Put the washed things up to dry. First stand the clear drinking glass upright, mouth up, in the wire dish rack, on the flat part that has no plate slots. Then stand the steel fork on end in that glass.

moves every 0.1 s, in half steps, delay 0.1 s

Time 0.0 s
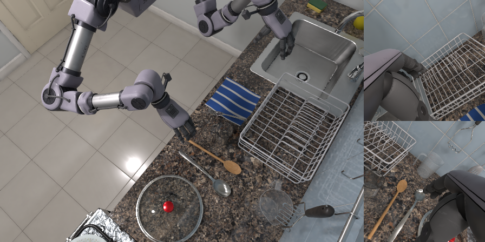C565 R489709347500600500579500439096t515488623i526605624m505606625r484606622l460602603e389675359 L573677406500600500421500561096t515512623i526395624m505394625r484394622l460398603e523694457

hold
B500496497
B500486490
B500472480
B500459470
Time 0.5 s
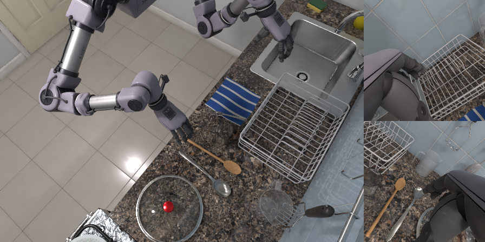C565 R485709344500600500578500437096t515488623i526605624m505606625r484606622l460602603e387675358 L570677401500600500422500563096t515512623i526395624m505394625r484394622l460398603e522694454

B500449462
B500441456
B500437454
B499434452
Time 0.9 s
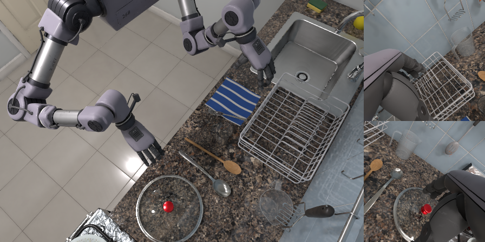C565 R452709321500600500569500428096t515488623i526605624m505606625r484606622l460602603e355675348 L543677367500600500431500572096t515512623i526395624m505394625r484394622l460398603e501694424

B499437454
B499444458
B500452464
B500464473
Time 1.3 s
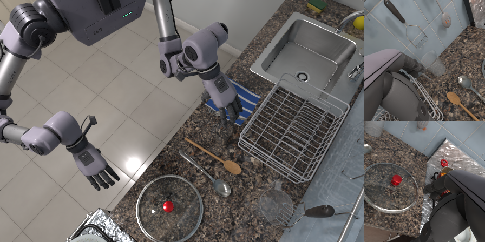C565 R420709305500600500561500420096t515488623i526605624m505606625r484606622l460602603e330675343 L516677340500600500439500580096t515512623i526395624m505394625r484394622l460398603e484694405

B500477483
B500491493
hold
hold
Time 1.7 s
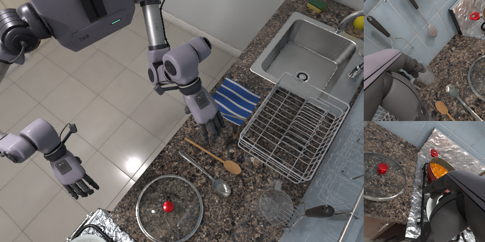C565 R408709300500600500557500418096t515488623i526605624m505606625r484606622l460602603e317675342 L505677331500600500443500582096t515512623i526395624m505394625r484394622l460398603e473694395

hold
hold
hold
hold
L502500499
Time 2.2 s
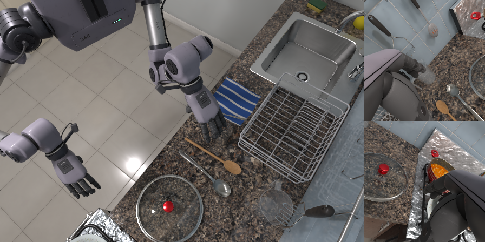C565 R408709300500600500557500418096t515488623i526605624m505606625r484606622l460602603e317675342 L506677331500600500443500582096t515512623i526395624m505394625r484394622l460398603e474694395

L511500500500500496500
L526498500501500487500
L544494501501498478500
L562490502502498469500
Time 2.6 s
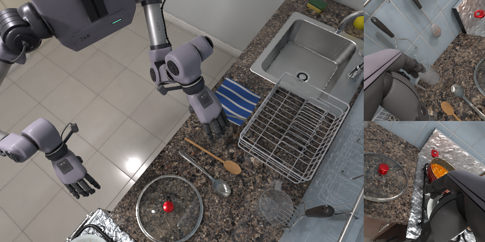C565 R408709300500600500557500418096t515488623i526605624m505606625r484606622l460602603e317675342 L509676331506600500443503582096t515512623i526395624m505394625r484394622l460398603e474694395

L581486506505498456500
L598478514509498446500
L610466522515496439500
L621452533522494430500
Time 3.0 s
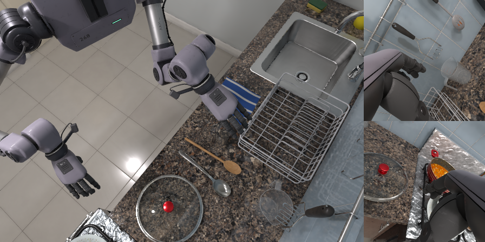C565 R408709300500600500557500418096t515488623i526605624m505606625r484606622l460602603e317675342 L532671334543590507446520582096t515512623i526395624m505394625r484394622l460398603e479695397

L628434545531492421500
L625416557542488415500
L620394570553484405500
L601376578565478402500
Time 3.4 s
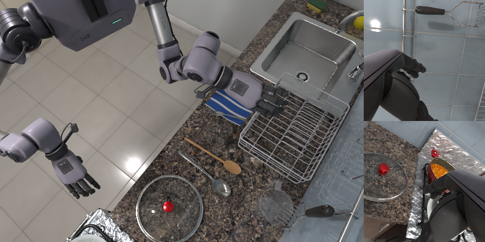C565 R408709300500600500557500418096t515488623i526605624m505606625r484606622l460602603e317675342 L556656344579555527453527584096t515512623i526395624m505394625r484394622l460398603e483696399

L578358584575470400500
L549344579584462401500
L516342567590454405500
L484344553594444405500
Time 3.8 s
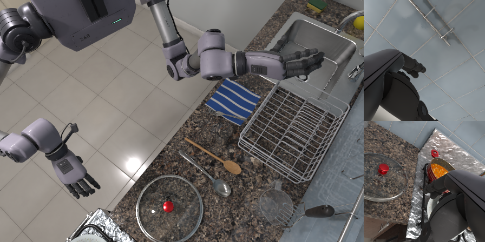C565 R408709300500600500557500418096t515488623i526605624m505606625r484606622l460602603e317675342 L571623361579471554448514584096t515512623i526395624m505394625r484394622l460398603e490697403

L455356532597436406500
L433372507601426406500
L420400480598420410500
L414432457595418411500
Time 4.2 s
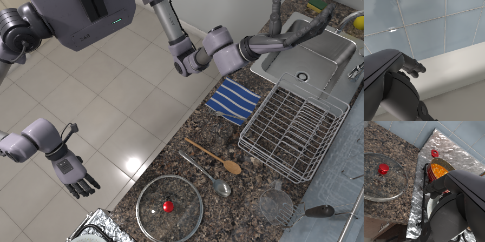C565 R408709300500600500557500418096t515488623i526605624m505606625r484606622l460602603e317675342 L558592365512405530419508558096t515512623i526395624m505394625r484394622l460398603e498697409

L420466441589418414500
L432496429585418413500
L450522424579420416500
L469544428573426423500
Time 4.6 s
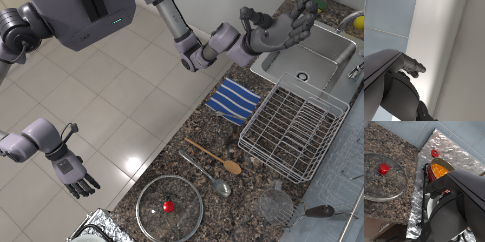C565 R408709300500600500557500418096t515488623i526605624m505606625r484606622l460602603e317675342 L540587350456420459410540519096t515512623i526395624m505394625r484394622l460398603e504697414

L488560436569432427500
L505570446564438431500
L519572459559446435500
L527570471553454442500
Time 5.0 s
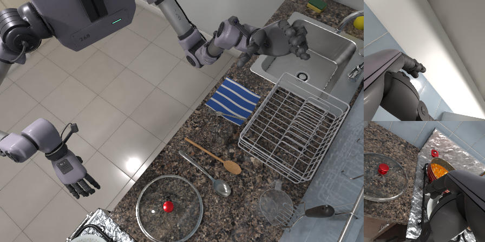C565 R408709300500600500557500418096t515488623i526605624m505606625r484606622l460602603e317675342 L539601335459475412435576509096t515512623i526395624m505394625r484394622l460398603e509696418

L531562480547462452500
L528552490538470462500
L526542495530476469500
L522532499521482478500
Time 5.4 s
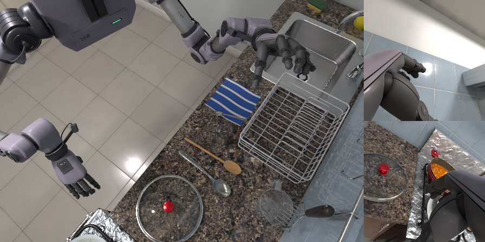C565 R408709300500600500557500418096t515488623i526605624m505606625r484606622l460602603e317675342 L546615331483515403460589521096t515512623i526395624m505394625r484394622l460398603e514695422

L515520500513488486500
L507510501508494492500
hold
hold
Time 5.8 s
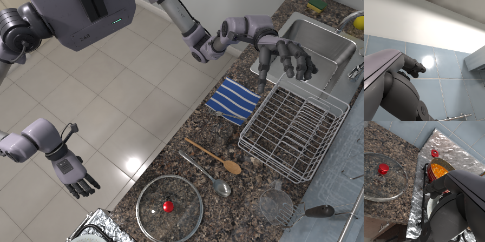C565 R408709300500600500557500418096t515488623i526605624m505606625r484606622l460602603e317675342 L549620331492525404467590526096t515512623i526395624m505394625r484394622l460398603e514695423

L498502501501502502500
L497520503506504498500
L496542506513508494500
L496564511519512489500
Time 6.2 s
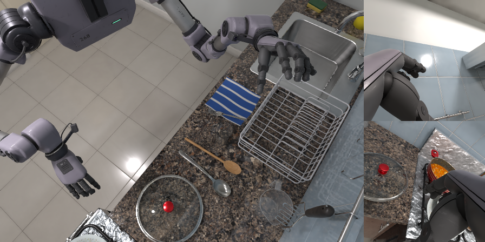C565 R408709300500600500557500418096t515488623i526605624m505606625r484606622l460602603e317675342 L548624332490529405469590531096t515512623i526395624m505394625r484394622l460398603e516695427

L495578513525514487500
L494590516529516485500
L493598514531516487500
L494602516532518484500
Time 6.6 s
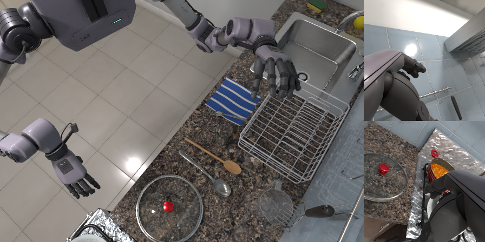C565 R408709300500600500557500418096t515488623i526605624m505606625r484606622l460602603e317675342 L547640335484546412480585548096t515512623i526395624m505394625r484394622l460398603e519696437

L492602517532518484500
L492602517532518484500
L490600513533516486500
L492600512533516486500
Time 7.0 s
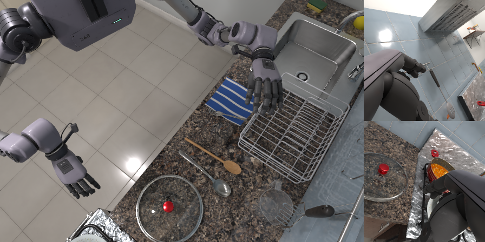C565 R408709300500600500557500418096t515488623i526605624m505606625r484606622l460602603e317675342 L545665339481569430499571570096t515512623i526395624m505394625r484394622l460398603e521696446

L491600515532518484500
L491604515532518484500
L490604513532518484500
L490602513532518484500
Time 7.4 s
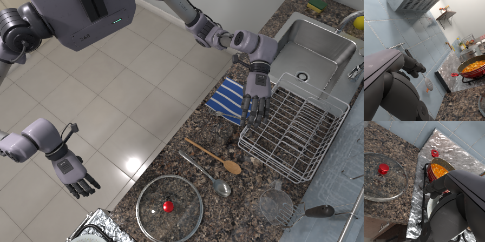C565 R408709300500600500557500418096t515488623i526605624m505606625r484606622l460602603e317675342 L543685342482583447514555582096t515512623i526395624m505394625r484394622l460398603e519698446

L490602513532518484500
L490604513532516484500
L490602511532516484500
L488600514532516484500
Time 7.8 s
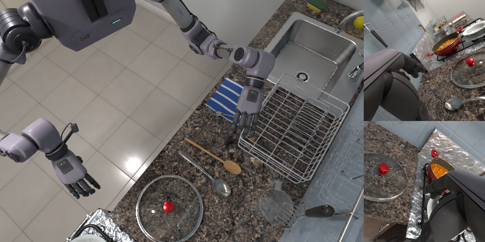C565 R408709300500600500557500418096t515488623i526605624m505606625r484606622l460602603e317675342 L541707346487594469530533590096t515512623i526395624m505394625r484394622l460398603e512702440

L487600516532516484500
L485600522532516484500
L481596528530516485500
L481584532521512489500
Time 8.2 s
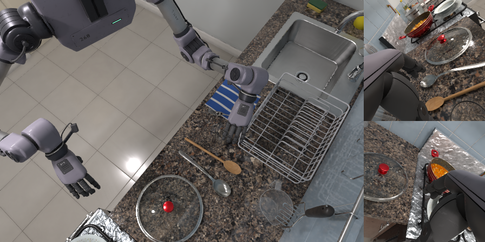C565 R408709300500600500557500418096t515488623i526605624m505606625r484606622l460602603e317675342 L539729351496600493543508590096t515512623i526395624m505394625r484394622l460398603e503705432

L483566536
L486546534504502498500
L490528526
L494514511
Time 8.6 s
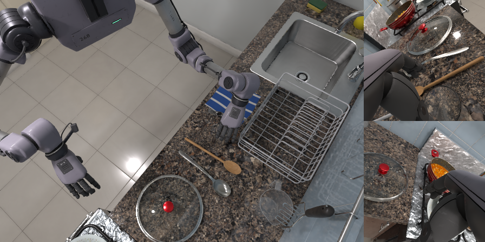C565 R408709300500600500557500418096t515488623i526605624m505606625r484606622l460602603e317675342 L535742358500600500547500588096t515512623i526395624m505394625r484394622l460398603e496709436

hold
L500500500
hold
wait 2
L500514500
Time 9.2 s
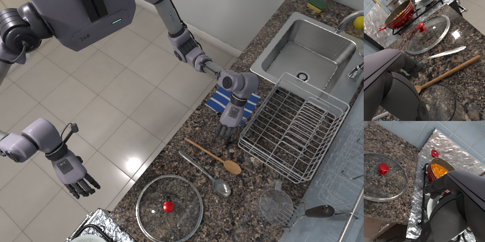C565 R408709300500600500557500418096t515488623i526605624m505606625r484606622l460602603e317675342 L535742359500600500547500588096t515512623i526395624m505394625r484394622l460398603e496710436

L502530499
L502544499
L502548499
L500546500
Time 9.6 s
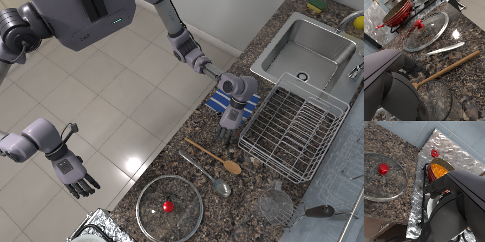C565 R408709300500600500557500418096t515488623i526605624m505606625r484606622l460602603e317675342 L535749359499600500547500588096t515512623i526395624m505394625r484394622l460398603e495710436

L500542500
L500532500
L500522500
L500512500
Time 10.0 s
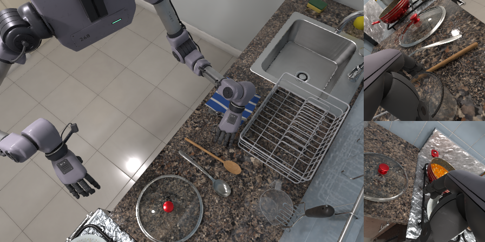C565 R408709300500600500557500418096t515488623i526605624m505606625r484606622l460602603e317675342 L535757359499600500547500588096t515512623i526395624m505394625r484394622l460398603e494710436

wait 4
Lt500497501i500503501m500503500r500503500l501502501
Lt500496501i500505501m500505500r500505500l501503502
Lt500495501m500505500r500505500
Lt500496501i500505500m500505500r500505500
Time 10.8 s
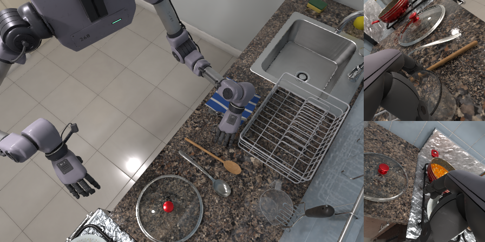C565 R408709300500600500557500418096t515488623i526605624m505606625r484606622l460602603e317675342 L535758359500600500547500588096t515510624i526398625m505396625r484397622l461400604e494710436

Lt500494500i500505500m500505500r500505500l500502501
Li500505500m500505500r500505500l501502501
Lt500496500i500505500m500505500r500505500l501503501
Lt500496500i500504500m500505500r500505500
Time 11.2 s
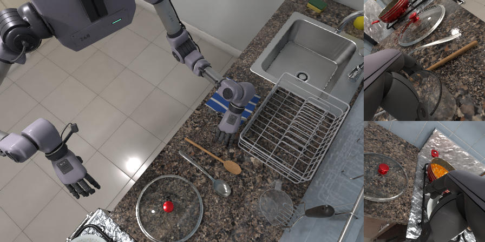C565 R408709300500600500557500418096t515488623i526605624m505606625r484606622l460602603e317675342 L535758359500600500547500588083t515502624i525405626m505403625r485404622l461403606e494710436

Lt500495500i500504500m500505500r500505500
Li500504500m500505500r500505500l500501501
Lt500496500i500504500m500505500r500505500l501504502
Lt499501500i500504500m500505500r500505500l502507503
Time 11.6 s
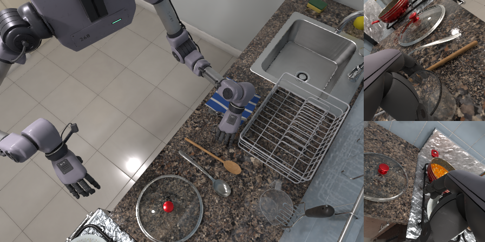C565 R408709300500600500557500418096t515488623i526605624m505606625r484606622l460602603e317675342 L535758359500600500547500588074t516498624i524410626m505409625r485409622l462404606e494710436

Li500505500m500499500r500505500l500501500
Lt500494500i500501500m500501500l500501500
Lt501484500i500504500m500502500l501503501
Lt501477499i499508500m500506499l502507502
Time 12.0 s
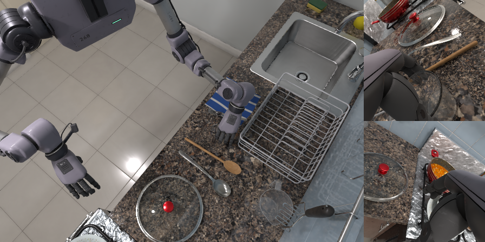C565 R408709300500600500557500418096t515488623i526605624m505606625r484606622l460602603e317675342 L535758359500600500547500588072t515498624i524412625m505410625r486415622l463409608e494710436

L500492500t501479499i499510500
L502478499t501479499i499513500m500509499r500502500l501505500
L506458498500498500500
L508440499500494500500
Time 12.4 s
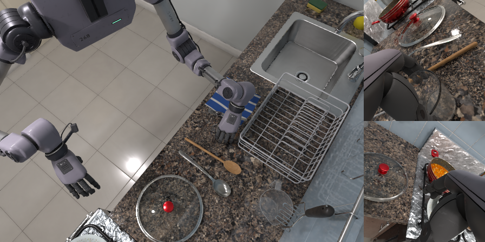C565 R408709300500600500557500418096t515488623i526605624m505606625r484606622l460602603e317675342 L535756359499600500547500588069t515495624i524411625m505410625r486416622l464416610e494710436

L509422501500490500500t502479499
L509408501500488500500r500503500
L515398500500486500500
L523400499500486500500
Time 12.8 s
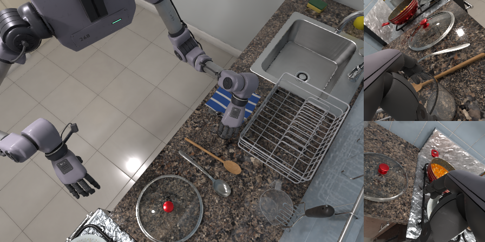C565 R408709300500600500557500418096t515488623i526605624m505606625r484606622l460602603e317675342 L537738359500600500540500592068t516495624i524414626m505410625r486415622l464417609e498709437

L541408500500484500500i499508500r500504500
L563424499500484500500
L583446501500486500500
L592470502500486500500
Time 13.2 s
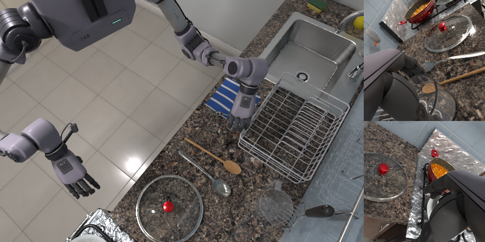C565 R408709300500600500557500418096t515488623i526605624m505606625r484606622l460602603e317675342 L545722358500600500531500595068t516495624i524414626m505410625r486414622l464417609e506705436

L601488502500484500500
L603498501500484500500
L601510502500486500500
L597526502499488498500
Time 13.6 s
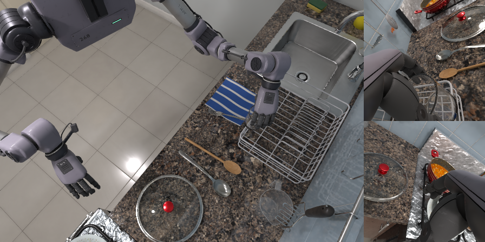C565 R408709300500600500557500418096t515488623i526605624m505606625r484606622l460602603e317675342 L565719359499600500521500598068t516495624i524414626m505410625r486414622l464417609e519696434

L579552501499490498500t499479499
L556576500
L532586499
L513584499
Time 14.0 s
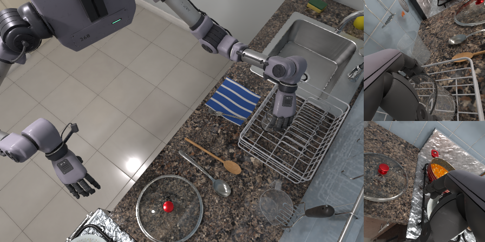C565 R408709300500600500557500418096t515488623i526605624m505606625r484606622l460602603e317675342 L583731359498600500514500599068t515495624i524415626m505410625r486414622l464417609e524688428

L502572499
L497556499
L500536500
hold
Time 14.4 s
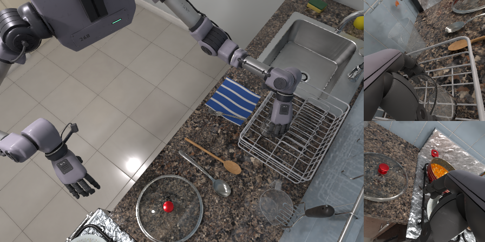C565 R408709300500600500557500418096t515488623i526605624m505606625r484606622l460602603e317675342 L584745359499600500514500599068t515495624i524415626m505410625r486414622l464417609e523688426

hold
hold
hold
L496506500
L493514499
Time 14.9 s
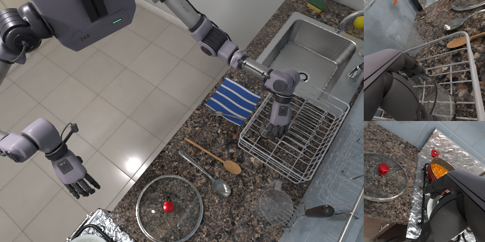C565 R408709300500600500557500418096t515488623i526605624m505606625r484606622l460602603e317675342 L584746359499600500514500599068t515495624i524415626m505410625r486414622l464417609e523689426

L491518499
L491518499
L492516501
L494512501
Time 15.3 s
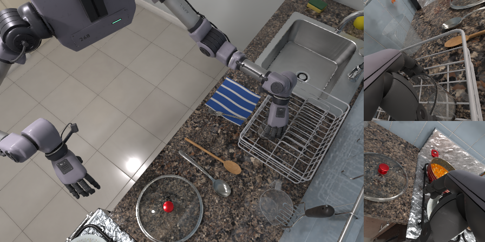C565 R408709300500600500557500418096t515488623i526605624m505606625r484606622l460602603e317675342 L582750359499600500514500599068t515495624i524415626m505410625r486414622l464417609e522690426

L498508501t501478499r500504499
L498508501
hold
hold
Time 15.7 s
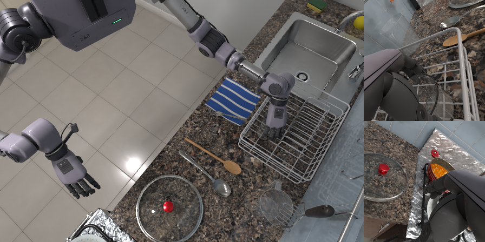C565 R408709300500600500557500418096t515488623i526605624m505606625r484606622l460602603e317675342 L581751359500600499514501599068t515495624i524415626m505410625r486414621l464417609e521690426

L496508502t501489500i500504500m500504500r500502500
Lt500501500i500501500m500501500r500500501
Li500499500m500499500r500499500l500499500
L497508503i500499500
Lt501500500i500498500m500499500r500499500l500498500
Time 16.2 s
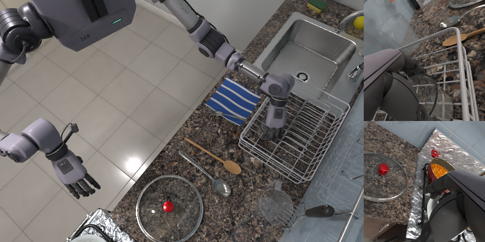C565 R408709300500600500557500418096t515488623i526605624m505606625r484606622l460602603e317675342 L581752359500600499514501599071t515497624i524414626m505409625r486413621l464417609e521691426

Lt500501500m500499500r500499500l500498500
Lt500505500i501495500m500495500r500495500l499495500
L500498500t500508500i501490500m500492500r499489500l498491498
L500482500t500509500i501489500m500490500r499487500l497488496
L502464499t500508499i501490499m500492500r499489500l498491496
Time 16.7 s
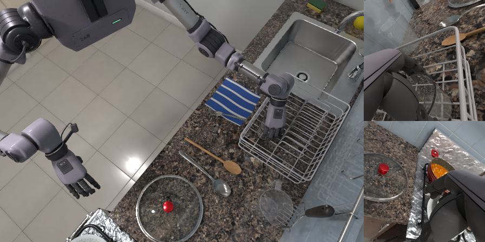C565 R408709300500600500557500418096t515488623i526605624m505606625r484606622l460602603e317675342 L581752359499600500514500599085t515504624i525405626m505402625r485404622l462408608e521691426

L502446499m500496500l499494497
L500438500t500502500i500497500r500498500
L498442501
L500454500
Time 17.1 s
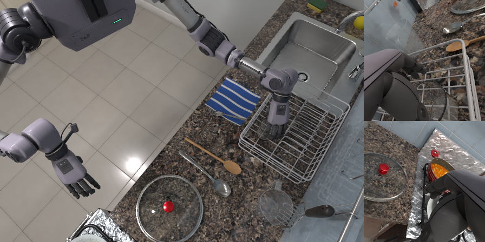C565 R408709300500600500557500418096t515488623i526605624m505606625r484606622l460602603e317675342 L581740359500600500514500599096t515510624i526397625m505397625r484397622l461403606e522691429

L500472500
hold
hold
hold
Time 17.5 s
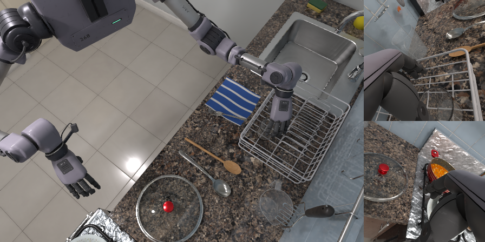C565 R408709300500600500557500418096t515488623i526605624m505606625r484606622l460602603e317675342 L581735359500600500514500599096t515510624i526397625m505397625r484397622l461403606e522691430

hold
Li500499500m500506500r500502500
Lt500501500m500531494r502521500l501504502
Lt500502499i500498499m500553472r504551484l507534502
Lt500502499m500549455r504558458l512557482
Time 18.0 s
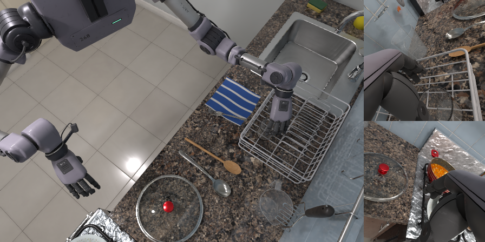C565 R408709300500600500557500418096t515488623i526605624m505606625r484606622l460602603e317675342 L581735359499600500514500599082t515511623i526398626m505430617r486422620l464413609e522691430

Lm500526461r502537450l510551456
Lm500508480r500513465l504525455
Lm500502493
Lm500501495r500501494l500499490
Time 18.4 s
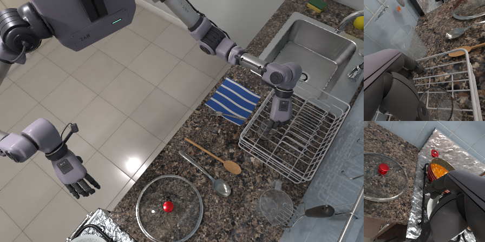C565 R408709300500600500557500418096t515488623i526605624m505606625r484606622l460602603e317675342 L581735359499600500514500599068t515511623i525399626m505457578r489460570l473464564e522691430

Lm500500496r500500496
L498500501t500493502i500499500l500499498
L487494510501498502500t500490502i500502500
L472486525502498504500t500487501i499506499
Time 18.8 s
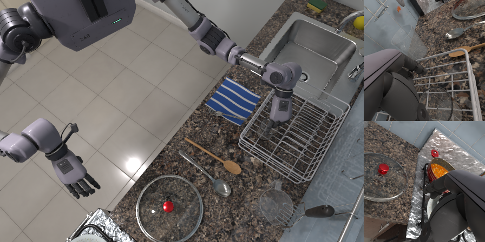C565 R408709300500600500557500418096t515488623i526605624m505606625r484606622l460602603e317675342 L580735359499600500513500599063t515506624i525400626m505457574r489460566l473463560e522692431

L455486541502496506500t500488498i499509500
L442490551503494507500t500490493i499509498
L429496559504494509500t500490489i499510493
L424504561502496510500t500491486i499510489
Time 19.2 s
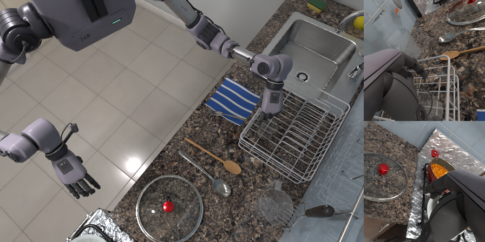C565 R408709300500600500557500418096t515488623i526605624m505606625r484606622l460602603e317675342 L568732370495600502510499600041t515491618i524413624m505457574r489460566l473463560e518699447

L426526560503494512500t500490490i499509486
L437548556503494512500t500490495i499509491
L451572543503494512500t500489498i499509495
L467586529503494512500t500494500i499510499
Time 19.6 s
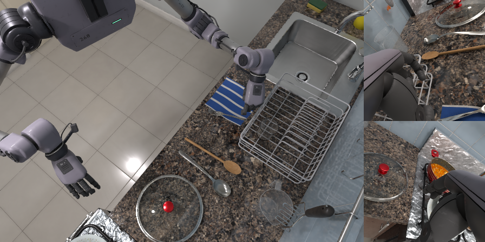C565 R408709300500600500557500418096t515488623i526605624m505606625r484606622l460602603e317675342 L555742381487599504506497600022t515478609i523426610m505457574r489460566l473463560e512703464

L479596516504494509500t500497500i499506500
L487602510504494509500i499505500
L492592508503494507500i499504500
L498574505502496504500t500499500
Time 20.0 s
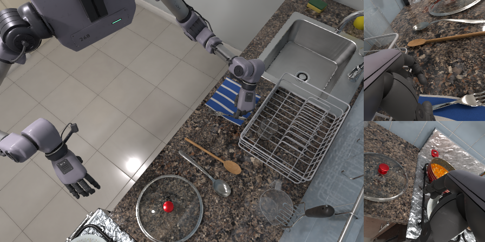C565 R408709300500600500557500418096t515488623i526605624m505606625r484606622l460602603e317675342 L551760384481598505502495600016t515475609i523433610m505457574r489460566l473463560e507706463

L499552503501498502500t500498500
L496536502t500500499
L498520501t501498499i500503499m500500499r500500499l500500499
Lt500500499i500500499m500499500l500499500
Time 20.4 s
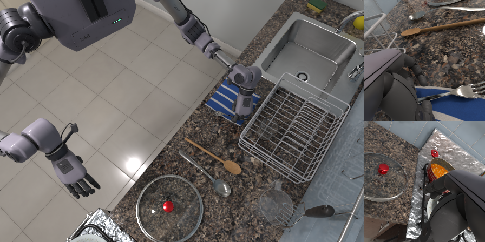C565 R408709300500600500557500418096t515488623i526605624m505606625r484606622l460602603e317675342 L551770385479598506501494600013t515474608i522435610m505457574r489460566l473463560e504708459

Li500500499m500499500l500499500
Lt500499500i500499500m500500501l500500501
Lt500498501r500500501
Lm500501500l500501500
L501500502
hold
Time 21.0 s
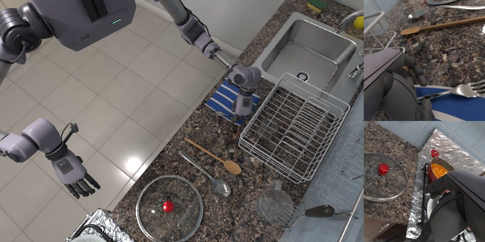C565 R408709300500600500557500418096t515488623i526605624m505606625r484606622l460602603e317675342 L551770385479598506501494600011t516472609i522436609m505457574r489460566l473463560e504708459

hold
hold
L502508499
L502516499500502500500
L501518497
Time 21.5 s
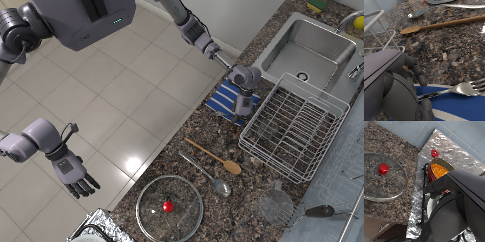C565 R408709300500600500557500418096t515488623i526605624m505606625r484606622l460602603e317675342 L551772385479598506501494600010t516472609i522436609m505457574r489460566l473463560e504708458

L501516497
L501512497
L500510500
hold
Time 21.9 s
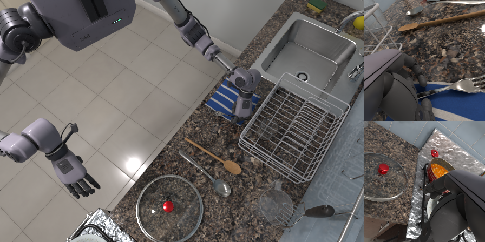C565 R408709300500600500557500418096t515488623i526605624m505606625r484606622l460602603e317675342 L551775384479598506502494600010t516472609i522436609m505457574r489460566l473463560e504708456

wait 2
Lt500497500i500503501
Lt500496500i500504501
Lt500496500i500505500
Lt500497500i500506500
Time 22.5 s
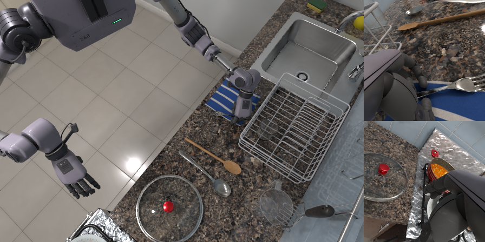C565 R408709300500600500557500418096t515488623i526605624m505606625r484606622l460602603e317675342 L551775385479598506502494600006t516469609i522439610m505457574r489460566l473463560e504708456

Lt500498500i500506500
Lt500497500i500505500
Lt500497500i500506500
Lt500496500i500505500
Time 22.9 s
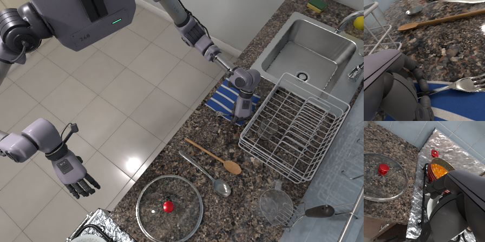C565 R408709300500600500557500418096t515488623i526605624m505606625r484606622l460602603e317675342 L551775385479598506502494600000t516466609i522445610m505457574r489460566l473463560e504708456

Lt500496500i500502500
Lt500498498i500502498r500500499
Lt501496497i500504496m500500497r500500497l500500498
hold
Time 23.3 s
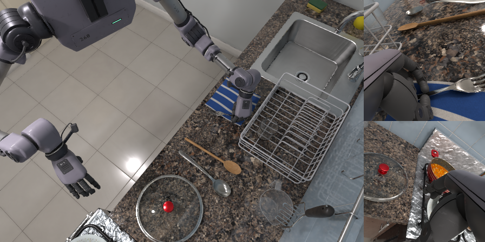C565 R408709300500600500557500418096t515488623i526605624m505606625r484606622l460602603e317675342 L551775385479598506502494600000t516465609i521447610m505457574r489460566l473463560e504708456

Lt501495498i500505497m500500497r500500497l500500497
Lm500500497r500500497
Lm500500497r500500497l500500498
hold
Lm500500497r500499498l500499498
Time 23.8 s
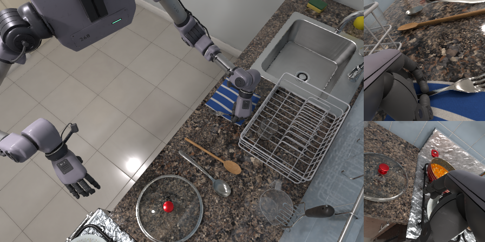C565 R408709300500600500557500418096t515488623i526605624m505606625r484606622l460602603e317675342 L551775385479598506502494600000t516464608i521447610m505457569r489460561l473463556e504708456

L500494500
L500484500
L500468500
L502452499m500499499r500499499l500499499
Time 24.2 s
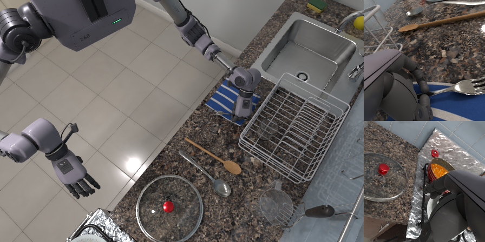C565 R408709300500600500557500418096t515488623i526605624m505606625r484606622l460602603e317675342 L551773385479598506502494600000t515464608i521447610m505457567r488459559l473462554e504708457

L500434500498500494500t501497499i500504498
L498422501493502483500m500499500
L494412502489504474500m500500501r500500501
L494400502487504469500t501496498i500505498
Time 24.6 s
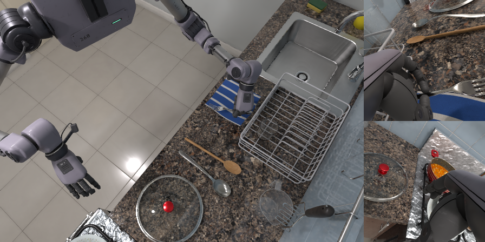C565 R408709300500600500557500418096t515488623i526605624m505606625r484606622l460602603e317675342 L551758384487599503502498600000t515465609i521448610m505456566r488458559l473461553e504707464

L494396502486504467500t501495497i500505497m500500499r500500499
L494394502485504465500m500500498l500499499
L497394499483504466500t501493497i499506496m500500497r500499497l500499498
L505398496484504468500t501495498i499504498m500500499r500500499l500500499
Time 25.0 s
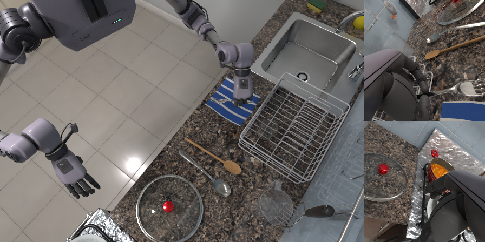C565 R408709300500600500557500418096t515488623i526605624m505606625r484606622l460602603e317675342 L551737385512599492505507600000t515465609i521448610m505456565r488458558l472460553e505703478

L517402488486504467500m500500501
L528410479486504467500r500501501l500501501
L542418467485504465500
L556436458486502467500
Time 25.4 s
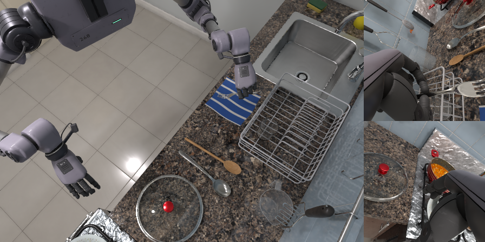C565 R408709300500600500557500418096t515488623i526605624m505606625r484606622l460602603e317675342 L556716381535592481511516598000t515465609i521448610m505456565r488458558l473461553e509698484

L570454450485502465500
L577476447485504465500
L581492445485504465500
L582504443485504465500
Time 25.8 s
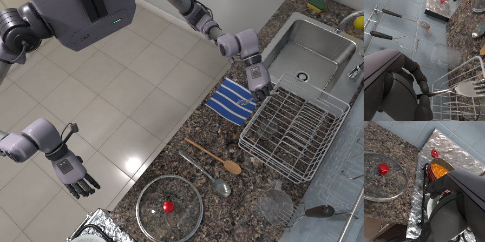C565 R408709300500600500557500418096t515488623i526605624m505606625r484606622l460602603e317675342 L571707370555578470519523596000t515465609i521448610m505456566r488459558l473461553e511701473

L583510440487502471500
L580512444491502480500
L576510448495500489500
L562508458
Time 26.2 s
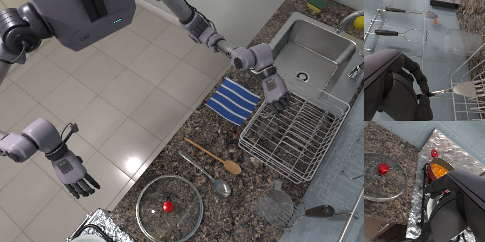C565 R408709300500600500557500418096t515488623i526605624m505606625r484606622l460602603e317675342 L590709357568564463525527593000t515465609i521448610m505456566r488459558l473461553e512703454

L550508465
L537506475
L523504483
hold
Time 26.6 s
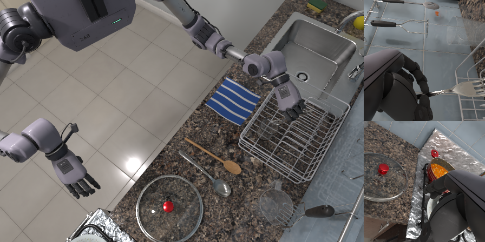C565 R408709300500600500557500418096t515488623i526605624m505606625r484606622l460602603e317675342 L598710351568564463525527593000t515465609i521448610m505456566r488459558l473461553e515701446

hold
hold
hold
L500518500
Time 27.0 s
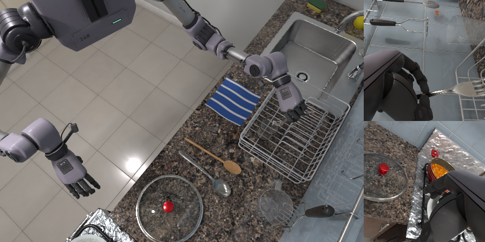C565 R408709300500600500557500418096t515488623i526605624m505606625r484606622l460602603e317675342 L599710351568564464525527593000t515465609i521448610m505456566r488459558l473461553e516700444

L500536500
L498552501
L496558502
L493566505498500501500
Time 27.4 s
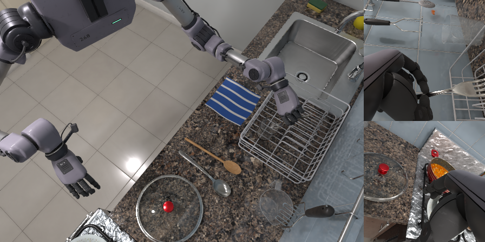C565 R408709300500600500557500418096t515488623i526605624m505606625r484606622l460602603e317675342 L599718351568564464525527593000t515465609i521448610m505456566r488459558l473461553e514701444

L490568507
L490564507
L489558505t502494497m500500501r500500501l500500501
L492548506
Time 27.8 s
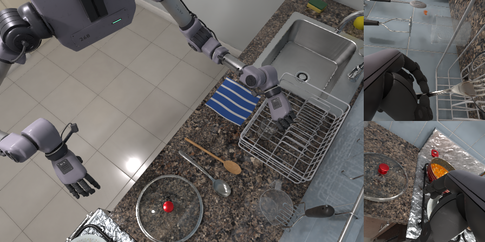C565 R408709300500600500557500418096t515488623i526605624m505606625r484606622l460602603e317675342 L597731352568564463525528593000t515465609i521448610m505456566r488459558l473461553e511703445

L493538505
L494526502
L496518502501500502500
L498508501
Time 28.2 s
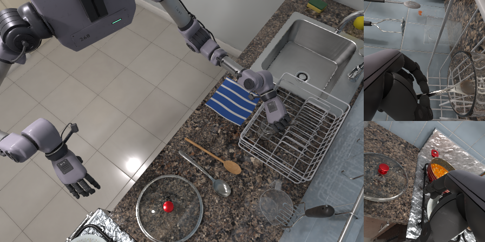C565 R408709300500600500557500418096t515488623i526605624m505606625r484606622l460602603e317675342 L596739353568564463525528593000t515465609i521448610m505456566r488458559l473461554e509705445

hold
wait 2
Lt502496498
Lt501499499i500501499
Lt500501500i500499500
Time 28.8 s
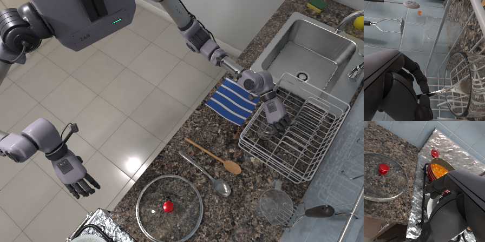C565 R408709300500600500557500418096t515488623i526605624m505606625r484606622l460602603e317675342 L595739353567564463524528593000t515465609i521448610m505456566r488458559l473461554e509705445

hold
Lt500501500i500499500
Lt500502500i500497500m500500501r500500501l500500501
Lt500505500i501492500m500501504r500501504l500501503
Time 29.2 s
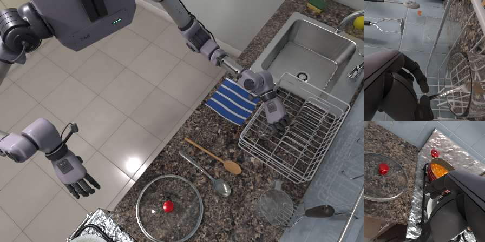C565 R408709300500600500557500418096t515488623i526605624m505606625r484606622l460602603e317675342 L595739353567564463524528593000t515466609i521447610m505456566r488458559l473461554e509705445

Lt500508501i501489500m500500505r500501505l500501504
Lt500508501i501490500m500500505r500501505l500501504
Lt500504500m500500504
Lt500500499r500500502
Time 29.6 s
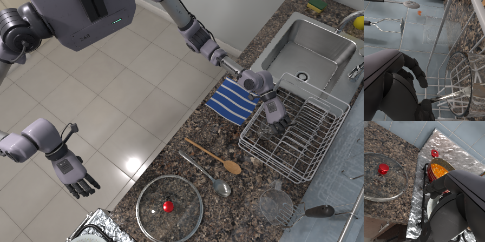C565 R408709300500600500557500418096t515488623i526605624m505606625r484606622l460602603e317675342 L595739353567564463524528593012t515473609i522437610m505456571r489460564l473462558e509705445

Ll500500501
L500498500r500500501
L495482504t500499500
L491462508
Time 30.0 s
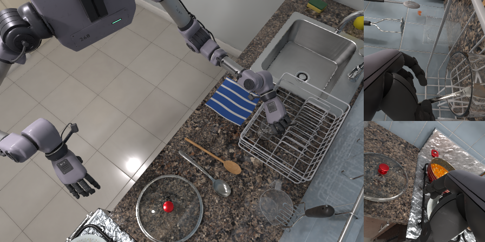C565 R408709300500600500557500418096t515488623i526605624m505606625r484606622l460602603e317675342 L595739353567564463524528593013t515473608i523434610m505456574r489460566l473462559e509705445

L487444516
L489428524
L494416537
L502414545
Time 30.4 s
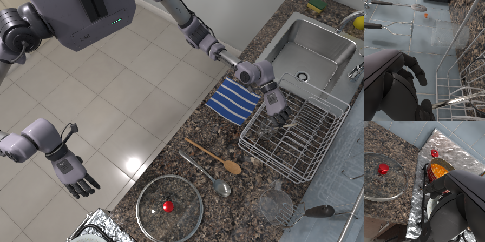C565 R408709300500600500557500418096t515488623i526605624m505606625r484606622l460602603e317675342 L593726357567564463524528593012t516473609i523434610m505456574r489460566l473462559e509705451

L506420545
L507438541
L506456530
L505470522
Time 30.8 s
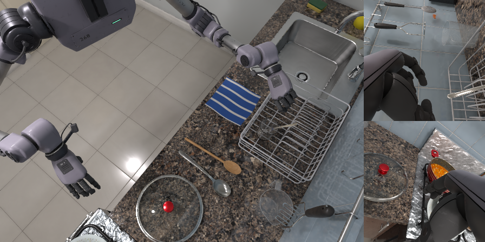C565 R408709300500600500557500418096t515488623i526605624m505606625r484606622l460602603e317675342 L594710366567564463524528593012t516473609i523434610m505456574r489460566l473462559e516699465

L504484509
L502496504
hold
hold
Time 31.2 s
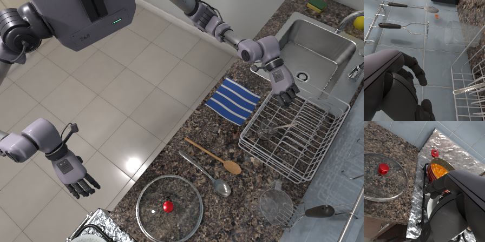C565 R408709300500600500557500418096t515488623i526605624m505606625r484606622l460602603e317675342 L595708368567564463524528593012t516473609i523434610m505456574r489460566l473462559e517698467

L500500500
hold
hold
hold
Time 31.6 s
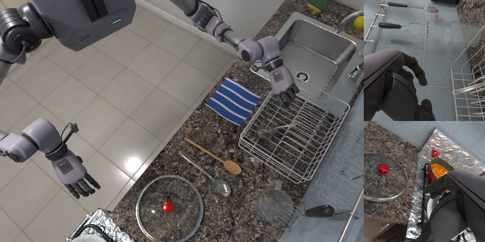C565 R408709300500600500557500418096t515488623i526605624m505606625r484606622l460602603e317675342 L595708368567564463524528593012t516473609i523434610m505456574r489460566l473462559e517698467

hold
hold
hold
hold
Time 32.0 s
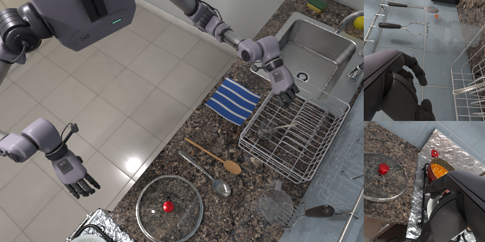C565 R408709300500600500557500418096t515488623i526605624m505606625r484606622l460602603e317675342 L595708368567564463524528593012t516473609i523434610m505456574r489460566l473462559e517698467

done
